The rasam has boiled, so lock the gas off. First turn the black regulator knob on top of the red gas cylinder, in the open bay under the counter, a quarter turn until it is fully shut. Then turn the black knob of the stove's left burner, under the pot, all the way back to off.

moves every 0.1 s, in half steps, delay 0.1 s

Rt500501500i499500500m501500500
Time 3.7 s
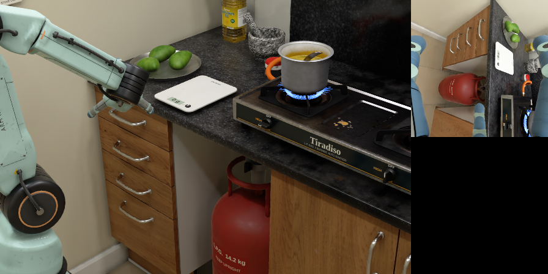C529 R442680625479550584582463543142t500418647i571541647m429541647e393601535

R504508506498498493500t500512500i490494500m510494500
R511522515496494483500
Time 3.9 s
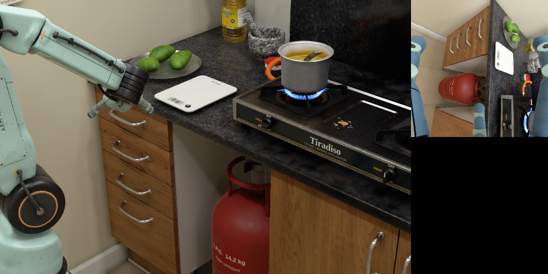C529 R443681625479551584582462543142t500419647i570540647m430540647e393601535

R518538524494490472500t500510499i491495499m509495499
R526552532489488461500t500507499i491495499m509495499
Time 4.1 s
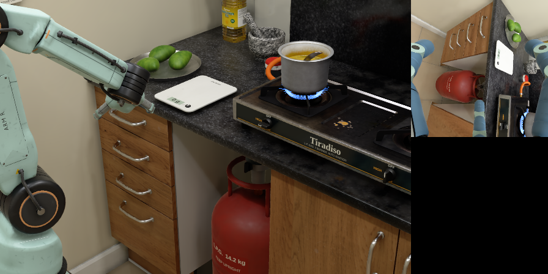C529 R444684627481554582577457546126t500429647i561535647m439535647e396601535

R530564538486484454500t500506500i490495500m510495500
R531572540483480450500t500506500i490494500m510494500
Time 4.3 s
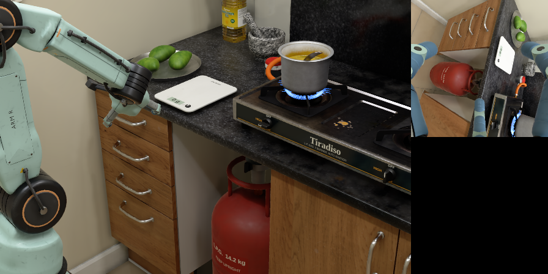C529 R447690631486560579567447552115t500433646i556533646m444533646e401600537

R533578543478476446500t500506500i489494500m511494500
R531580542476474447500t500507500i490494500m510494500
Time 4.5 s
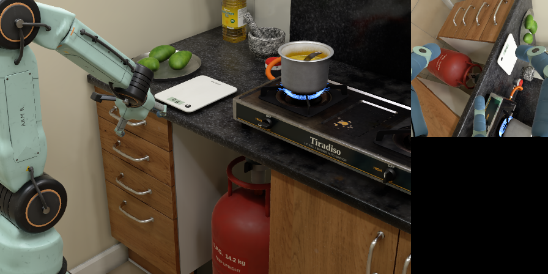C529 R451699635491568573551440561104t500437647i550529647m450529647e408600541

R531580542475474449500t500508500i490494500m510494500
R531582540475472449500t500508500i490494500m510494500
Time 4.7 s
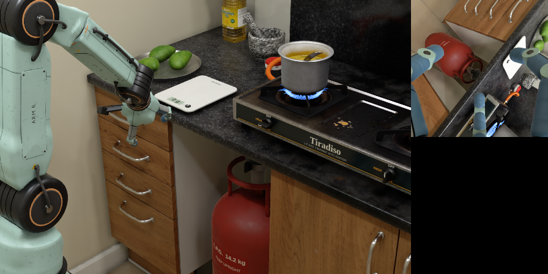C529 R455708639498575566532438572091t500441646i544526647m456526647e415601546

R530584540475470449500t500509500i490494500m510494500
R529584541474470451500t500509500i490494500m510494500
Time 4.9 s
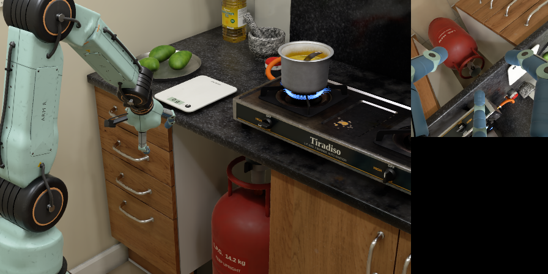C529 R458717644506581558512441580079t500446646i538522647m462522647e421603554

R527574536478474457500t500511500i490494500m510494500
R523558528483480466500t500512500i490494500m510494500
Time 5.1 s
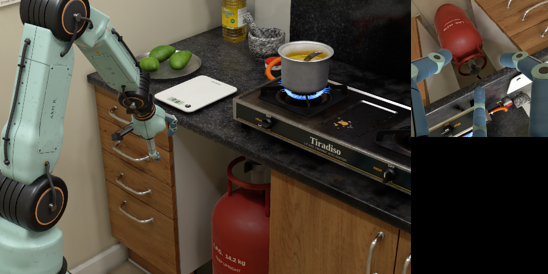C529 R462726648514584552493449586066t500452647i533519647m467519647e426606563

R516548524489484472500t500512500i489494500m511494500
R515544523491486475500t500512500i489494500m511494500
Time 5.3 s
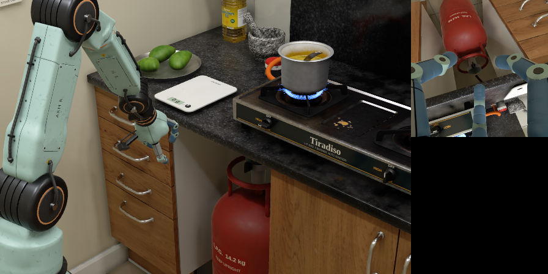C529 R464732651520585548481455587052t500460647i527515647m473515647e429609570

R523558528491480468500t500512500i491495500m509495500
R533578541490472460500t500512500i495497500m505497500
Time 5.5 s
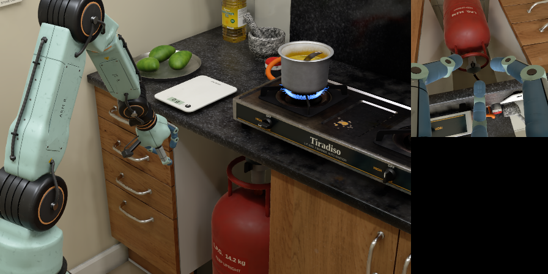C529 R466737653526585546472461588037t500467647i520512647m480512647e431612576

R539590550494468455500t500512500i497498500m503498500
R542592553500468457500t500503498i493496497m507496497
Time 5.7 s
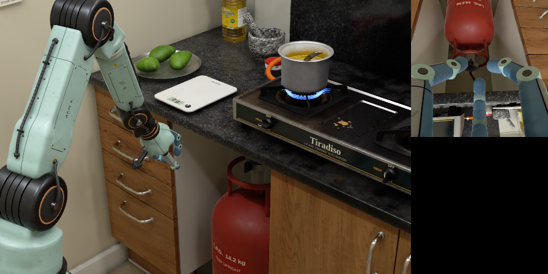C529 R470744656532583546460468586029t500473647i517510647m483510647e434618585

R547588555505470459500t500510496i484491492m516491492
R553586557509472461500t500503499i496498498m504497498
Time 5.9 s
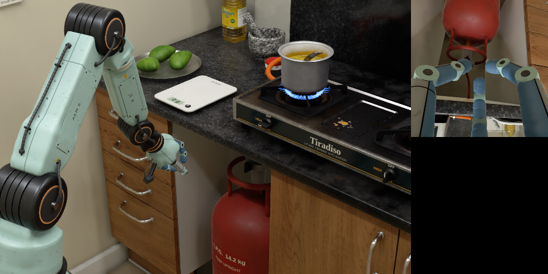C529 R476756664540576551442478578019t500479646i514508646m486508646e438627595

R556580559511474461500t500509498i493496496m507496496
R562572561513476462500t500498502i509505504m491505504
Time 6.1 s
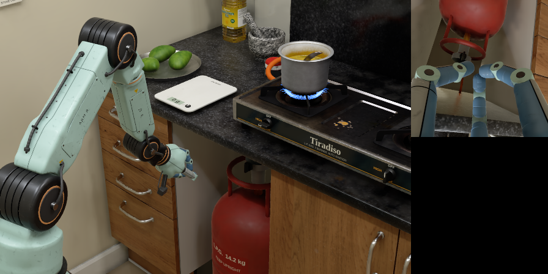C529 R480763669544570556434483573006t500483644i507504642m493504642e443638603

R560560560514482465500t500498502
R557546557514488469500
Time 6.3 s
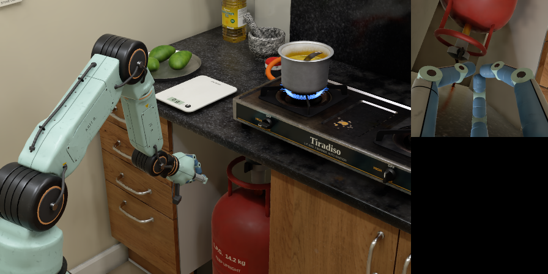C529 R488772678548559565424492564010t500484645i510506644m490506644e448650609

R548532547512494475500
R540520535509498482500
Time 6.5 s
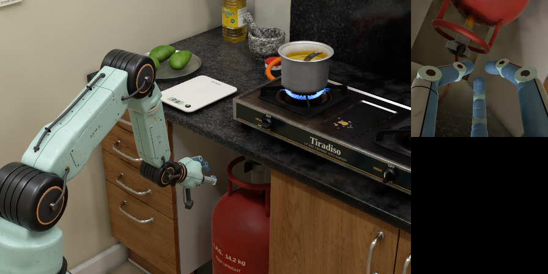C529 R494776684552550570421497561019t500482646i515509646m485509646e451661613

R526510521506500490500
R512504507
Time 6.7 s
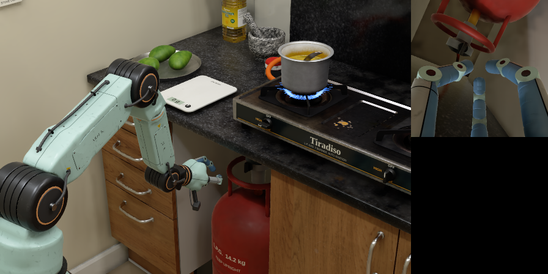C529 R497778687554546571420499561020t500482646i516509646m484509646e452668615

hold
hold
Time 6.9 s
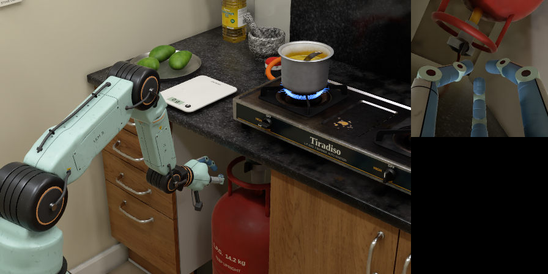C529 R499778688554544571420500561020t500482646i516509646m484509646e453669615

R502500501
R512502509
R522506520
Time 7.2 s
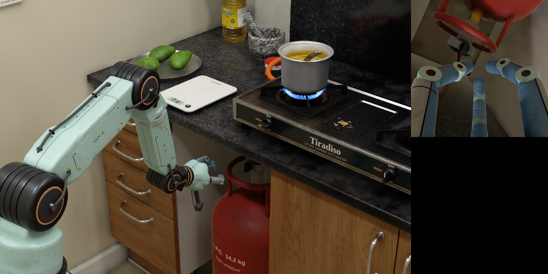C529 R499778688554544571421500561020t500482646i516509646m484509646e453669615

R531512530
R539514537
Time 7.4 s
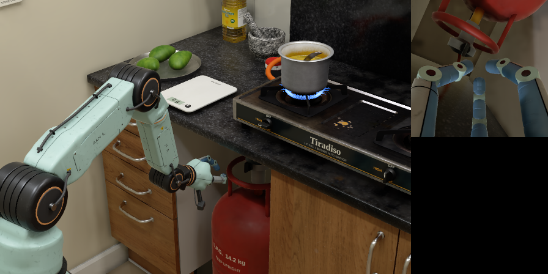C529 R501779689555544571421500561020t500482646i516509646m484509646e454671615

R546514542
R549516545
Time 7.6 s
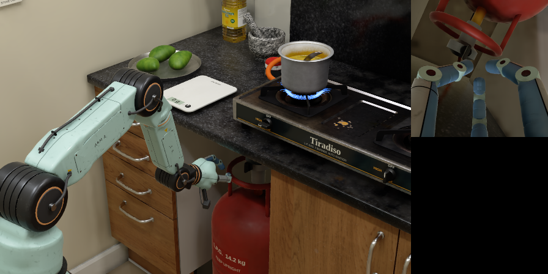C529 R504780693555544571421500561020t500482646i516509646m484509646e455675615

R544516541
R539514537
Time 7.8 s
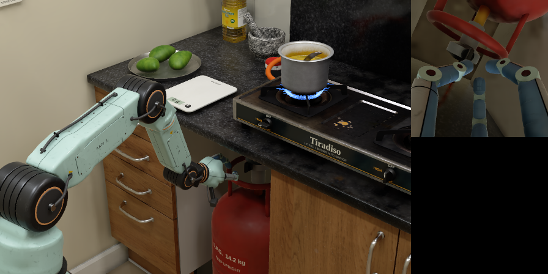C529 R511782699555544571421500561020t500482646i516509646m484509646e456680615

R531510531
R525508525500502500500
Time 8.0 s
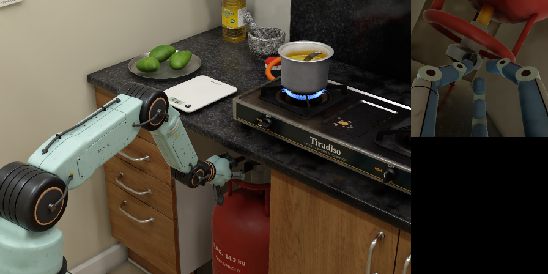C529 R516784703555544571421500561020t500482646i516509646m484509646e457685615

R522506521502502501500
R517506517505504504500
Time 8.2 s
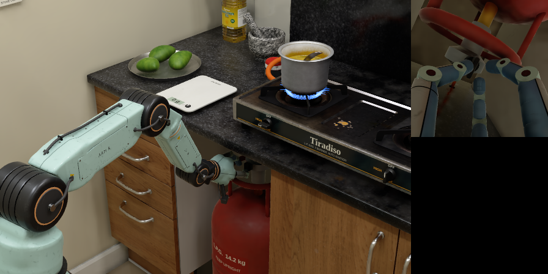C529 R518785705555544571421500561020t500482646i516509646m484509646e457688616

R510504513513510511500
R503506508521518519500i502500501
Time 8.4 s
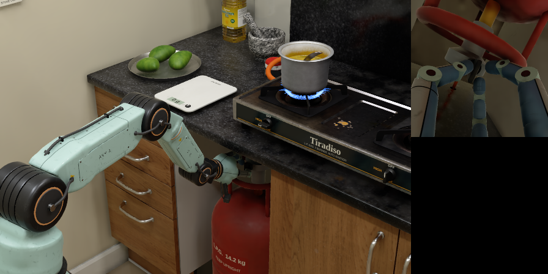C529 R521785708555544571422498562020t500482646i515509646m484509646e458691616

R500506506527522525500
R499504504532524528500
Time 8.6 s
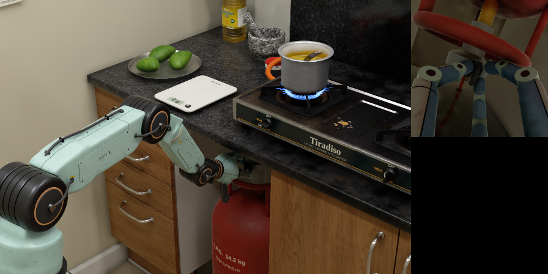C529 R521786709557542571426488567019t500482646i514509646m484509646e457693616

R499502504537528532500i503501501
R499500504540530535500i501500500
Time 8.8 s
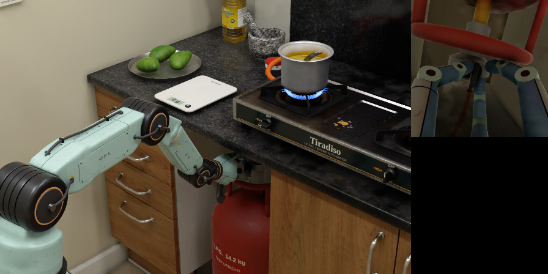C529 R521786709559540570435472570021t500481646i516509647m484510646e456694617

R499500504540528535500
R499500504542528536500i499500500
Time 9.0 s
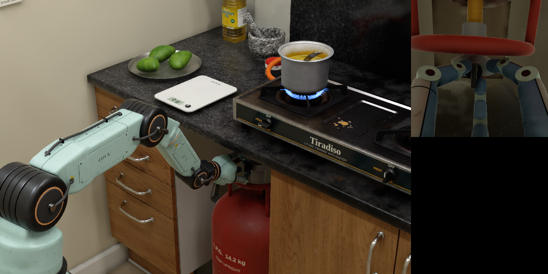C529 R521786710562537569448454572023t500480647i517509647m485512646e455696617

R499500504541528538500
R499498504538528539500t500504499
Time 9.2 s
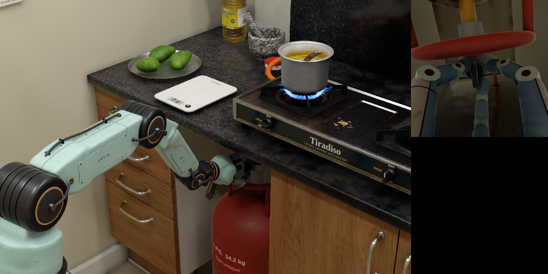C529 R521785710564535569458441569023t500479647i517509647m486513646e455697618

R499498504538530541500m497495501
R500498504538532539500t500505499m497494501
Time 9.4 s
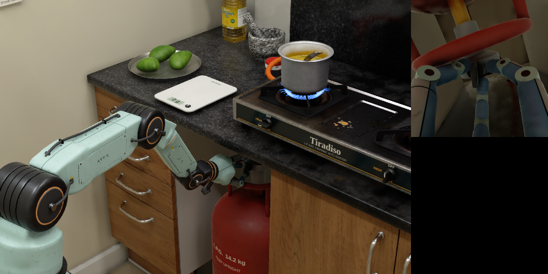C529 R521785710567534566479423561023t500478647i516509647m487514646e454697618

R499498504539534537500t500506498m496494501
R498500506539534537500m495494501
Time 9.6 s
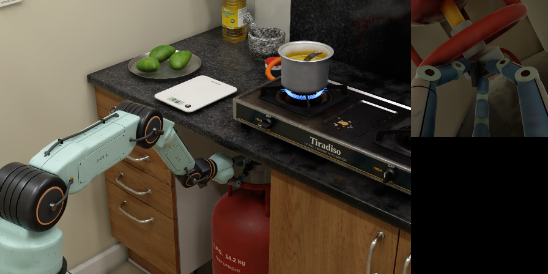C529 R522784710569535564493416553023t500478648i516509647m487513646e453697619

R500502506542534536500t500507497m494494500
R500502506545534533500t500508497m493493500
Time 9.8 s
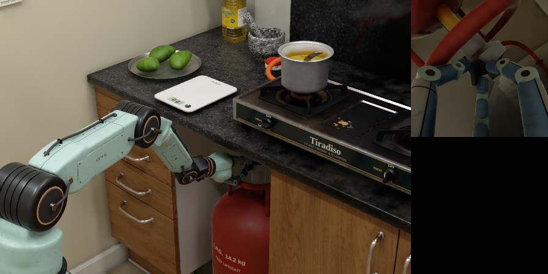C529 R522784710572536559515409537023t500478648i516509647m488513647e451697620

R500500506548532532500t500508497m493492500
R500500504548530530500m494491500
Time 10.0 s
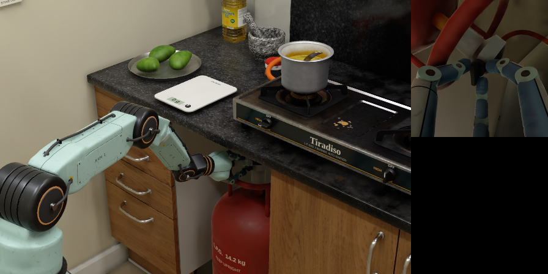C529 R522784710575537555531407520023t500479648i516509647m486513647e450699620

R501498503549526528500t500507497m494490500
R502498501551524529500t500508497
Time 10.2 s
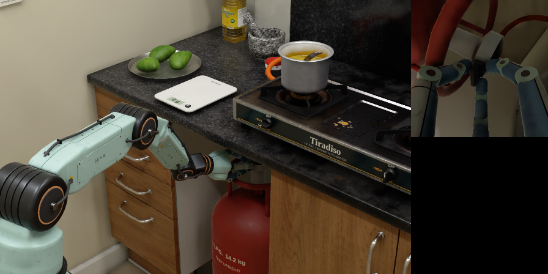C529 R522784710577536553543409500023t500480647i516509647m485513647e449700621

R501496498545520526500m495488499
R501496498540516524500t500508497
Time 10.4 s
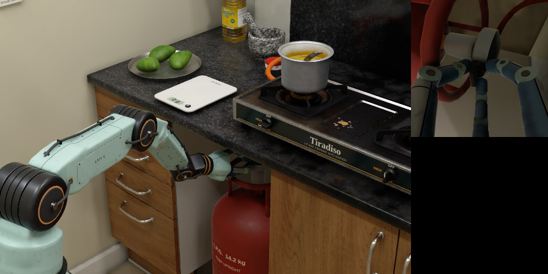C529 R523784710577535553549414485023t500480647i516509647m484513648e449701621

R501496498531512519500t500508496m495487498
R498496499523510513500t500509496m494487498
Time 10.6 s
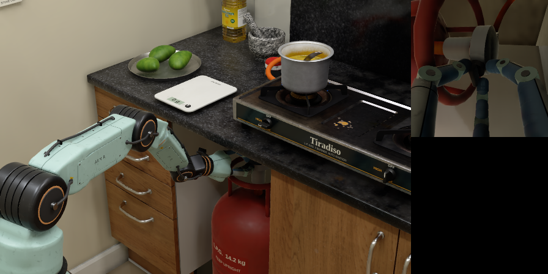C529 R523784710578534553556425465023t500479648i516509647m486515647e449701621

R497496501514506508500t500510495m492486498
Rt500512496m491485499
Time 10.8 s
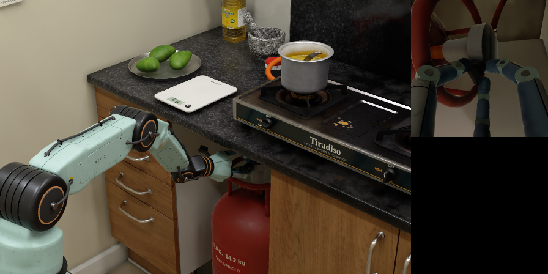C529 R523784709578533553558431457024t500478648i516509647m489516647e449701621

Rt500512495m490483499
Rt500513495m489482499
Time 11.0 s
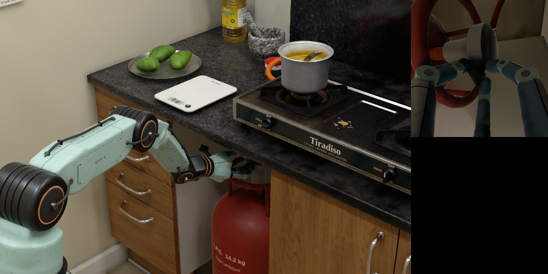C529 R523784709578533553559432456024t500478647i516509647m489516646e449701620

Rm488482499
R494494498495498496500t500514494m487481498
R490494494487496490500t500515494m487480498
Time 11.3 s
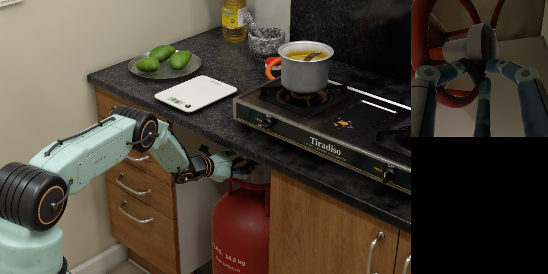C529 R523784709578533553559432456024t500478647i516509647m489516646e449701620

R482492486480492486500m487479498
R471492476474490483500t500516493m488479497
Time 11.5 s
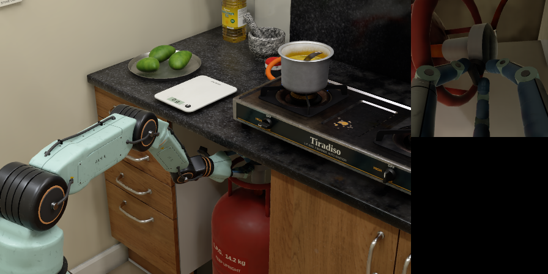C529 R523784709578533553557428461024t500478648i516509647m487515647e449701621

R454490458469488479500t500517493m489478497
R442486445466484478500t500517493m491481497
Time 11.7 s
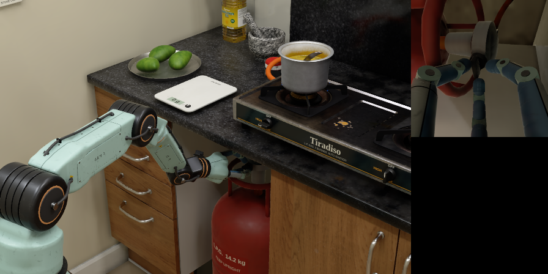C529 R521783707578533553553421470024t500479648i516509647m482510647e449697621

R440480429455480478500t500496502m505507501
R436472417443476480500t500489505m509515503
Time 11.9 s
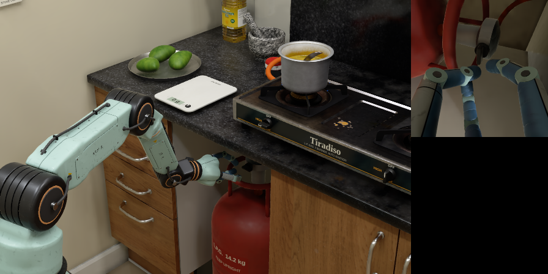C529 R514782701578533554548414484019t500494641i516509647m474493644e448690621

R439464414434470483500t500489505m509515502
R450462420431466484500t500493503
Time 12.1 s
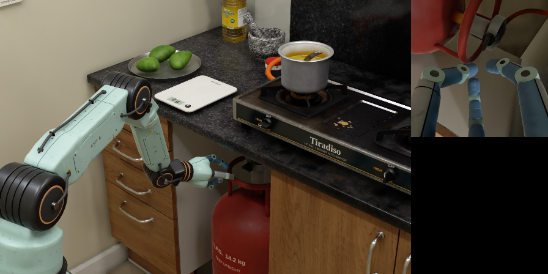C529 R506778690574540553540409512019t500486645i516509647m481504646e447678620

R461458424431464484500t500497501
R470452428433460484500
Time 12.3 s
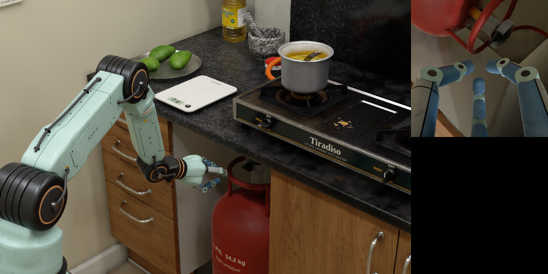C529 R500774682570549552531414539021t500482647i516509647m483509647e447666617

R478446431436456481500
R483444433438454478500
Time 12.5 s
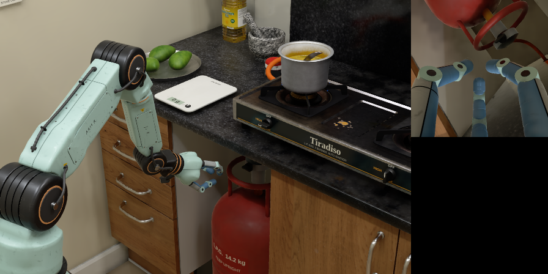C529 R497769674565557550519424563021t500482647i516509647m484509646e446656613

R489442435442452473500
R494438439447448466500
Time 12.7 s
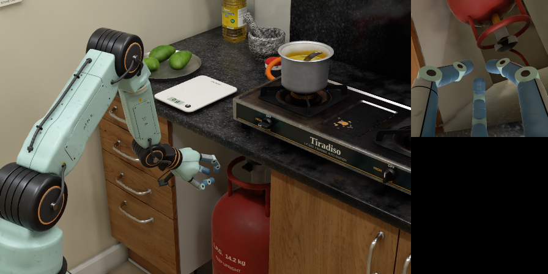C529 R495763667562562548500439579021t500481647i516509647m484509646e445646608

R501434442453448460500
R507432445457450455500
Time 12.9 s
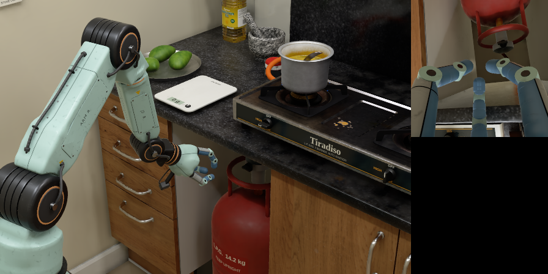C529 R495758662561563548483452586021t500481647i516509647m484509646e445638602

R512432449464454449500
R518430455469458443500
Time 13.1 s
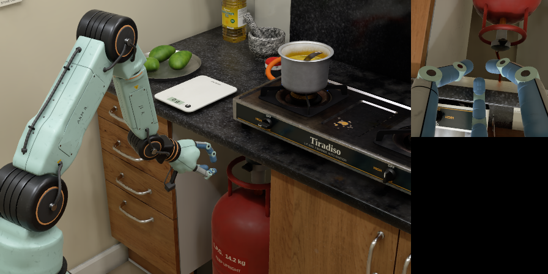C529 R496749655563560550454475586021t500481647i516509647m484509646e444632596

R522428459471462437500
R530426462474464436500
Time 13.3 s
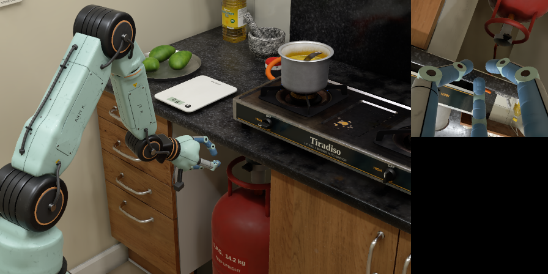C529 R498741650567551554438497579021t500481647i516509647m484509646e443627591

R538422468474468434500
R546422475476474435500
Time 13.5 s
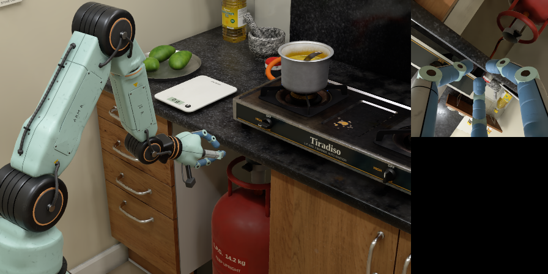C529 R500735647569543558431514571021t500481647i516509647m484509646e444625588

R552428488478480442500
R556440499480486453500
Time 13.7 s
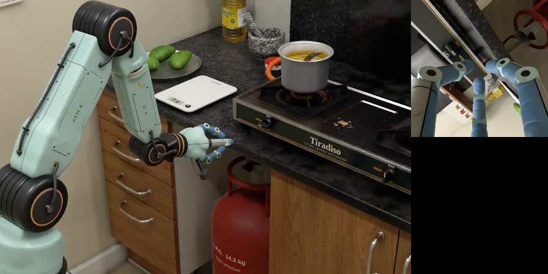C529 R506724644572529562432543559021t500481647i516509647m484509646e445623584

R551460507485490468500
R540478514488494480500
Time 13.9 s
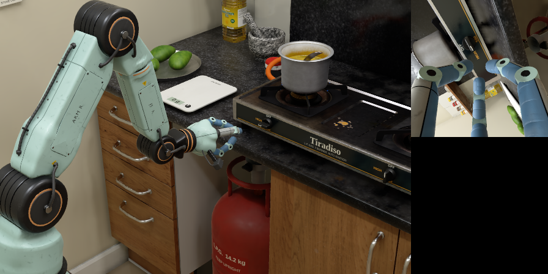C529 R513717644573523564437557552021t500481647i516509647m484509646e446622581

R522492509
hold
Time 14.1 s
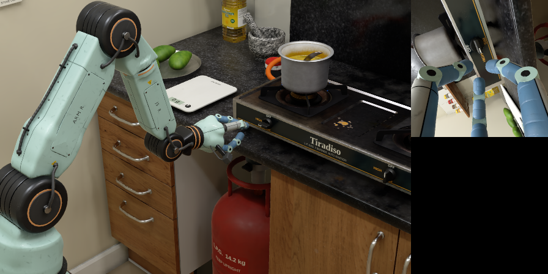C529 R516716645573521565439562549021t500481647i516509647m484509646e447622581

R500500500
hold
R501500503
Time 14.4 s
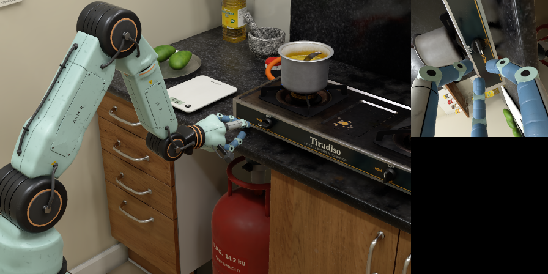C529 R517716646573521565439563549021t500481647i516509647m484509646e448622581

R509504510
R519510518
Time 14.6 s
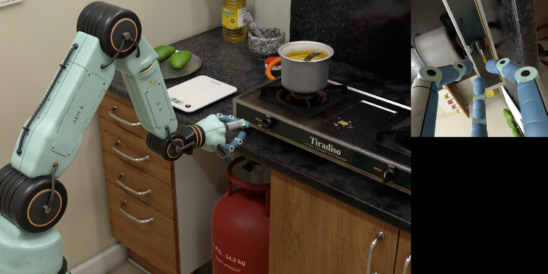C529 R517716646573521565439563549021t500481647i516509647m484509646e448622581

R527512525
R531512531
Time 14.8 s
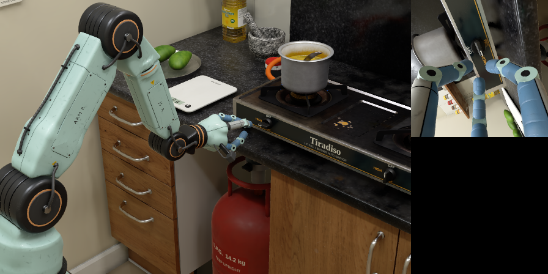C529 R519716648574521565439563549021t500481647i516509647m484509646e449624582

R531510531
R529510529
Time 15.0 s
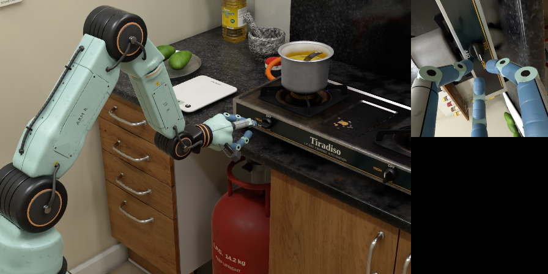C529 R522718651574521565439563549021t500481647i516509647m484509646e451626584

R527506525
R520504521502500501500
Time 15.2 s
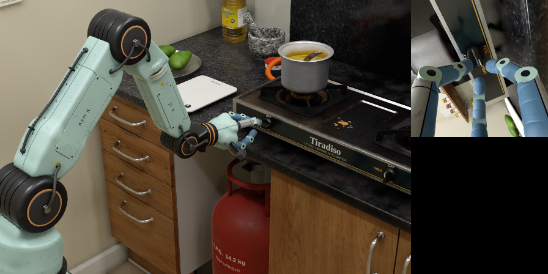C529 R525719654574521565439563549021t500481647i516509647m484509646e452628585

R514500514510502508500
R512500509519506518500
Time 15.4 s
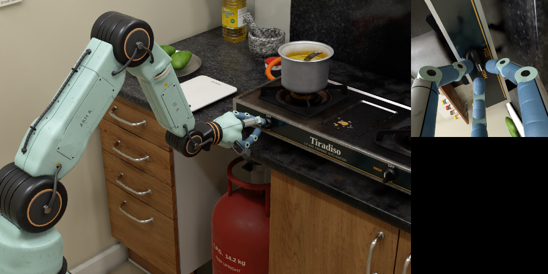C529 R528719656574521565439563549021t500481647i516509647m484509646e453630586

R507498505526508527500
R504496501532510532500
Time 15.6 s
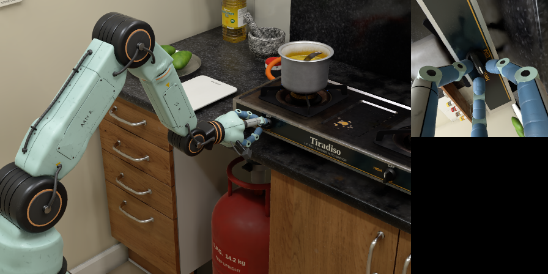C529 R529719658574521564437555555021t500481647i516509647m484509646e454630587

R503496499537512536500
R503496497541514542500
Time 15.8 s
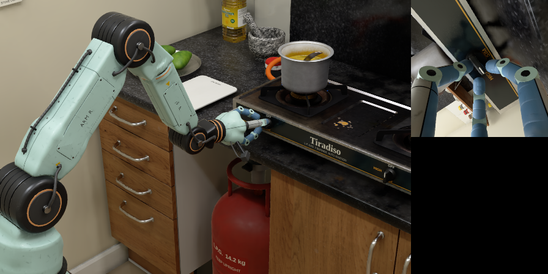C529 R530719658573522564433540563021t500482647i516509647m484509646e453630586

R503496497543514543500
R503498497543514543500
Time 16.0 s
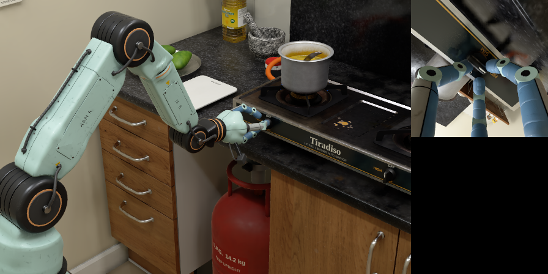C529 R530718658573523564432519571022t500482647i517509647m484509646e453629586

R503500497544514545500
R504502495544516545500i495499498
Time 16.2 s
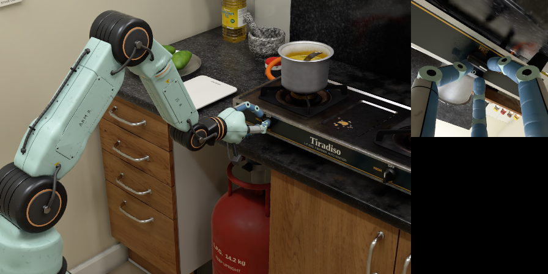C529 R530718658573524564435496576023t500482647i520510648m484509646e453629585

R502504494543516543500
R501504496545516544500i495499498
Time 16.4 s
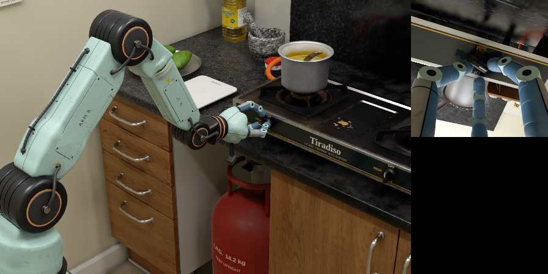C529 R531717657573525564442473577023t500482647i519510648m484509646e453628584

R501504496547516544500
R501504496546516542500i496498498
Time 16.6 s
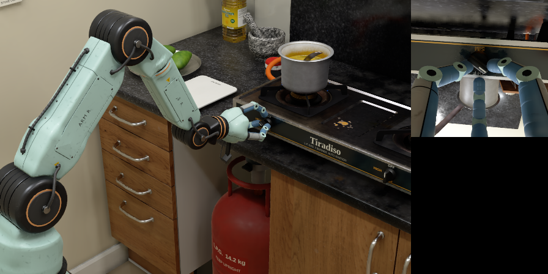C529 R531717657573525564453451573022t500482647i517510647m484509646e453628584

R501506496546516542500
R501506496546516542500i496498499
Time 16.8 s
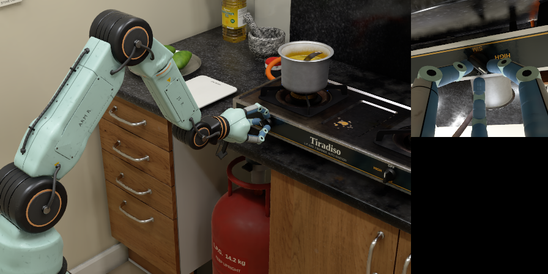C529 R532717656573525564466433566022t500482647i517510647m484509646e453628584

R500506496546516542500i496498499
R499506497544514541500t500499500
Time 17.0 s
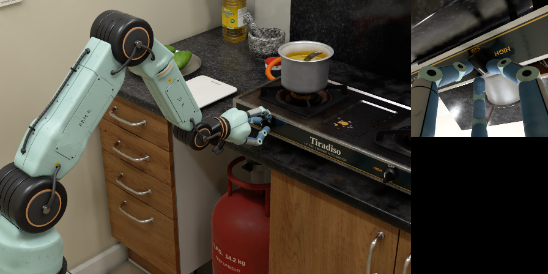C529 R532718656573525564481418554021t500482647i516510646m484509646e453628584

R499506497541514538500i496497499
R498506499534512533500
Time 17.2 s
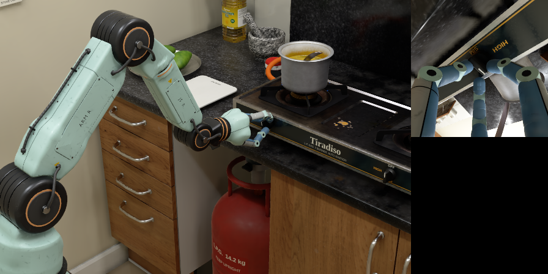C529 R533718655573525564497408540022t500481647i516510647m484509646e454628584

R497506501527510525500
R497504501521506519500i494497498
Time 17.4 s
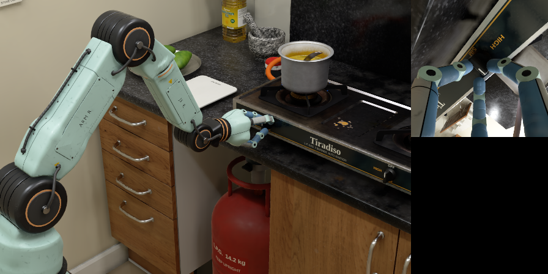C529 R533718655573525564510404527023t500481647i518510647m484509646e454628584

R495504502511502511500
R494504504i491498497
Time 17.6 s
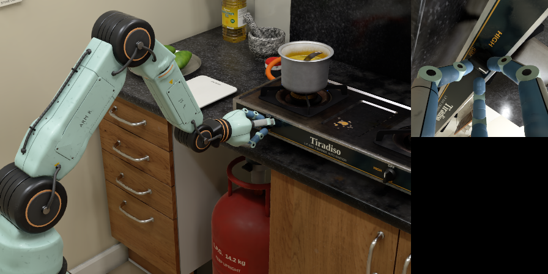C529 R533718654573525564516403520023t500481647i520509648m484509646e454628584

Ri490498496
Ri489498496
Rt500493500i494501496m495503500
R490502503495498496500t500479499i505508497m485509500
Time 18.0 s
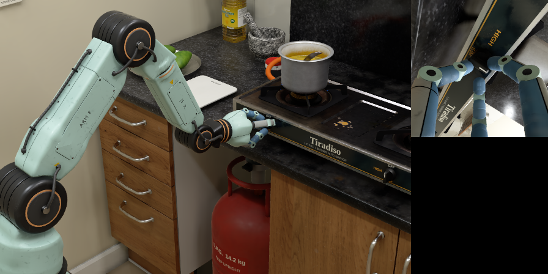C529 R533718654573525564519403517023t500482647i520509648m484509646e454628583

R487502499488496491500t500467499i518516497m476515500
R483502495484494487500t500465498i522518497
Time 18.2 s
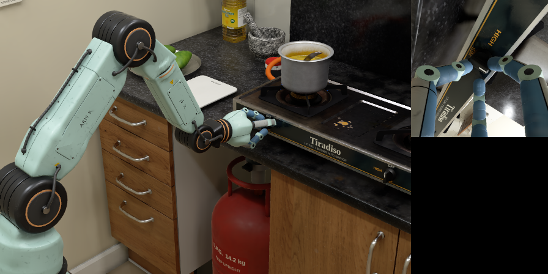C529 R533718654573525564517403518031t500478645i521511646m479512647e454628584

R485498488481494484500t500484500i517510501
R475494475480494486500t500499501i509502502
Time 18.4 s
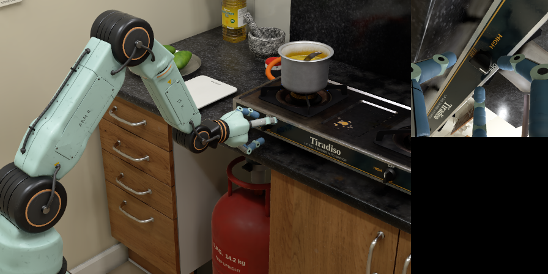C529 R531719654573526564514404523061t500457646i529519645m467519647e453628583

R463492462482494491500t500505502
R451486451479496505500i500498501m499500500
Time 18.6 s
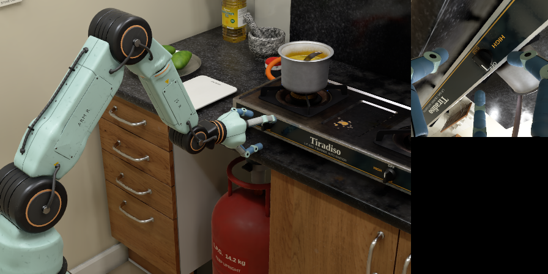C529 R529718651572527564507406532083t500448646i541526646m460524647e452626582

R443482443476498518500t500502500
R443476443475500527500t500501500
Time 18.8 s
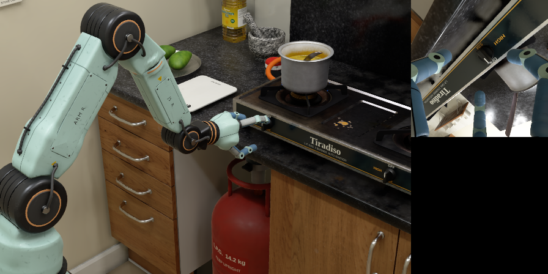C529 R525718647572529563505407537081t500451646i542524647m459524646e448621578

R448476447474500528500
R452474453477500525500
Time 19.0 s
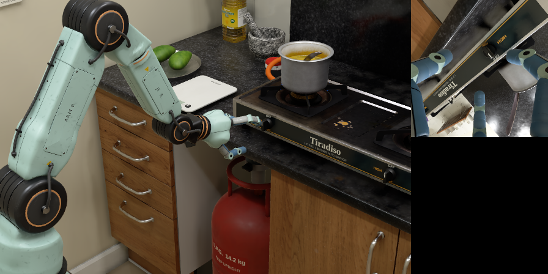C529 R518716641569541560512412545080t500452647i542524647m459524646e441614571

R457474457484500519500
R466478467489500513500
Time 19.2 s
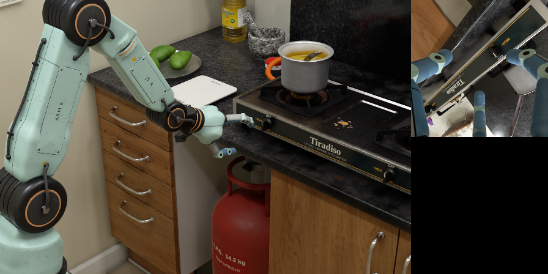C529 R511713634563555555522419555080t500452647i542524647m459524646e433609564

R475484475
R487490489499500504500
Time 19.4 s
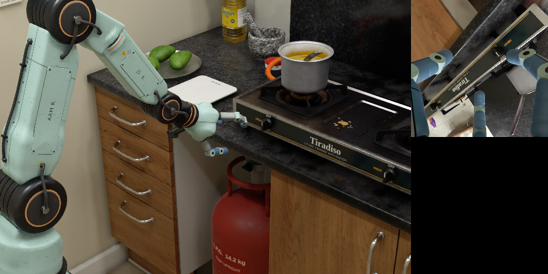C529 R507710630560560553526423558080t500452647i542524647m459524647e428606560

R497496497499500502500
hold
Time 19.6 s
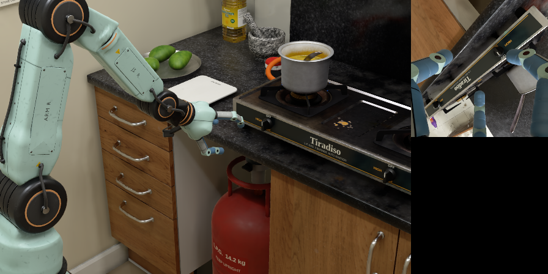C529 R505709629560561552527423558080t500452647i542524647m459524647e426605558

hold
hold
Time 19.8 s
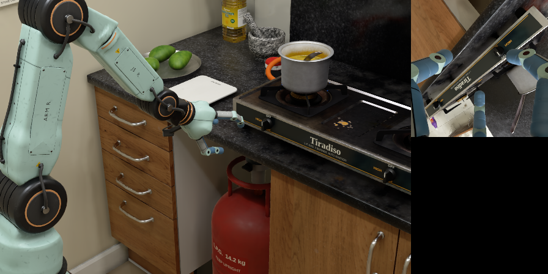C529 R505709628559561552527424559080t500452647i542524647m459524646e426605558

hold
hold
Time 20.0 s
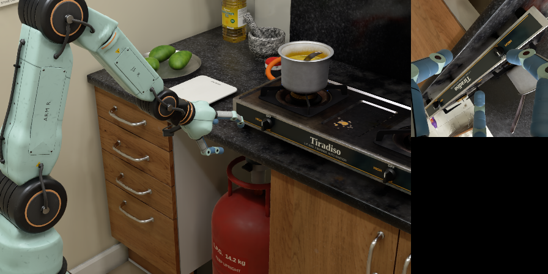C529 R505709628559561552527424559080t500452647i542524647m459524647e426605558

hold
hold
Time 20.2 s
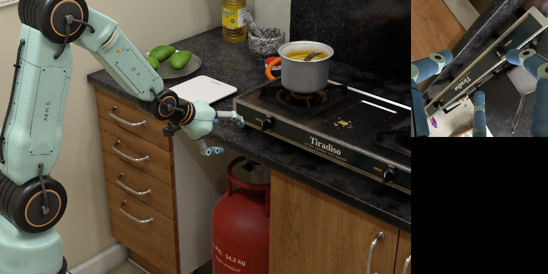C529 R505709629559561552527424559080t500452647i542524647m459524646e426605558

hold
hold
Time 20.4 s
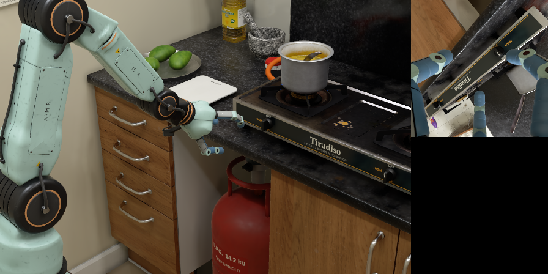C529 R505709629559561552527424559080t500452647i542524647m459524646e426605558

done
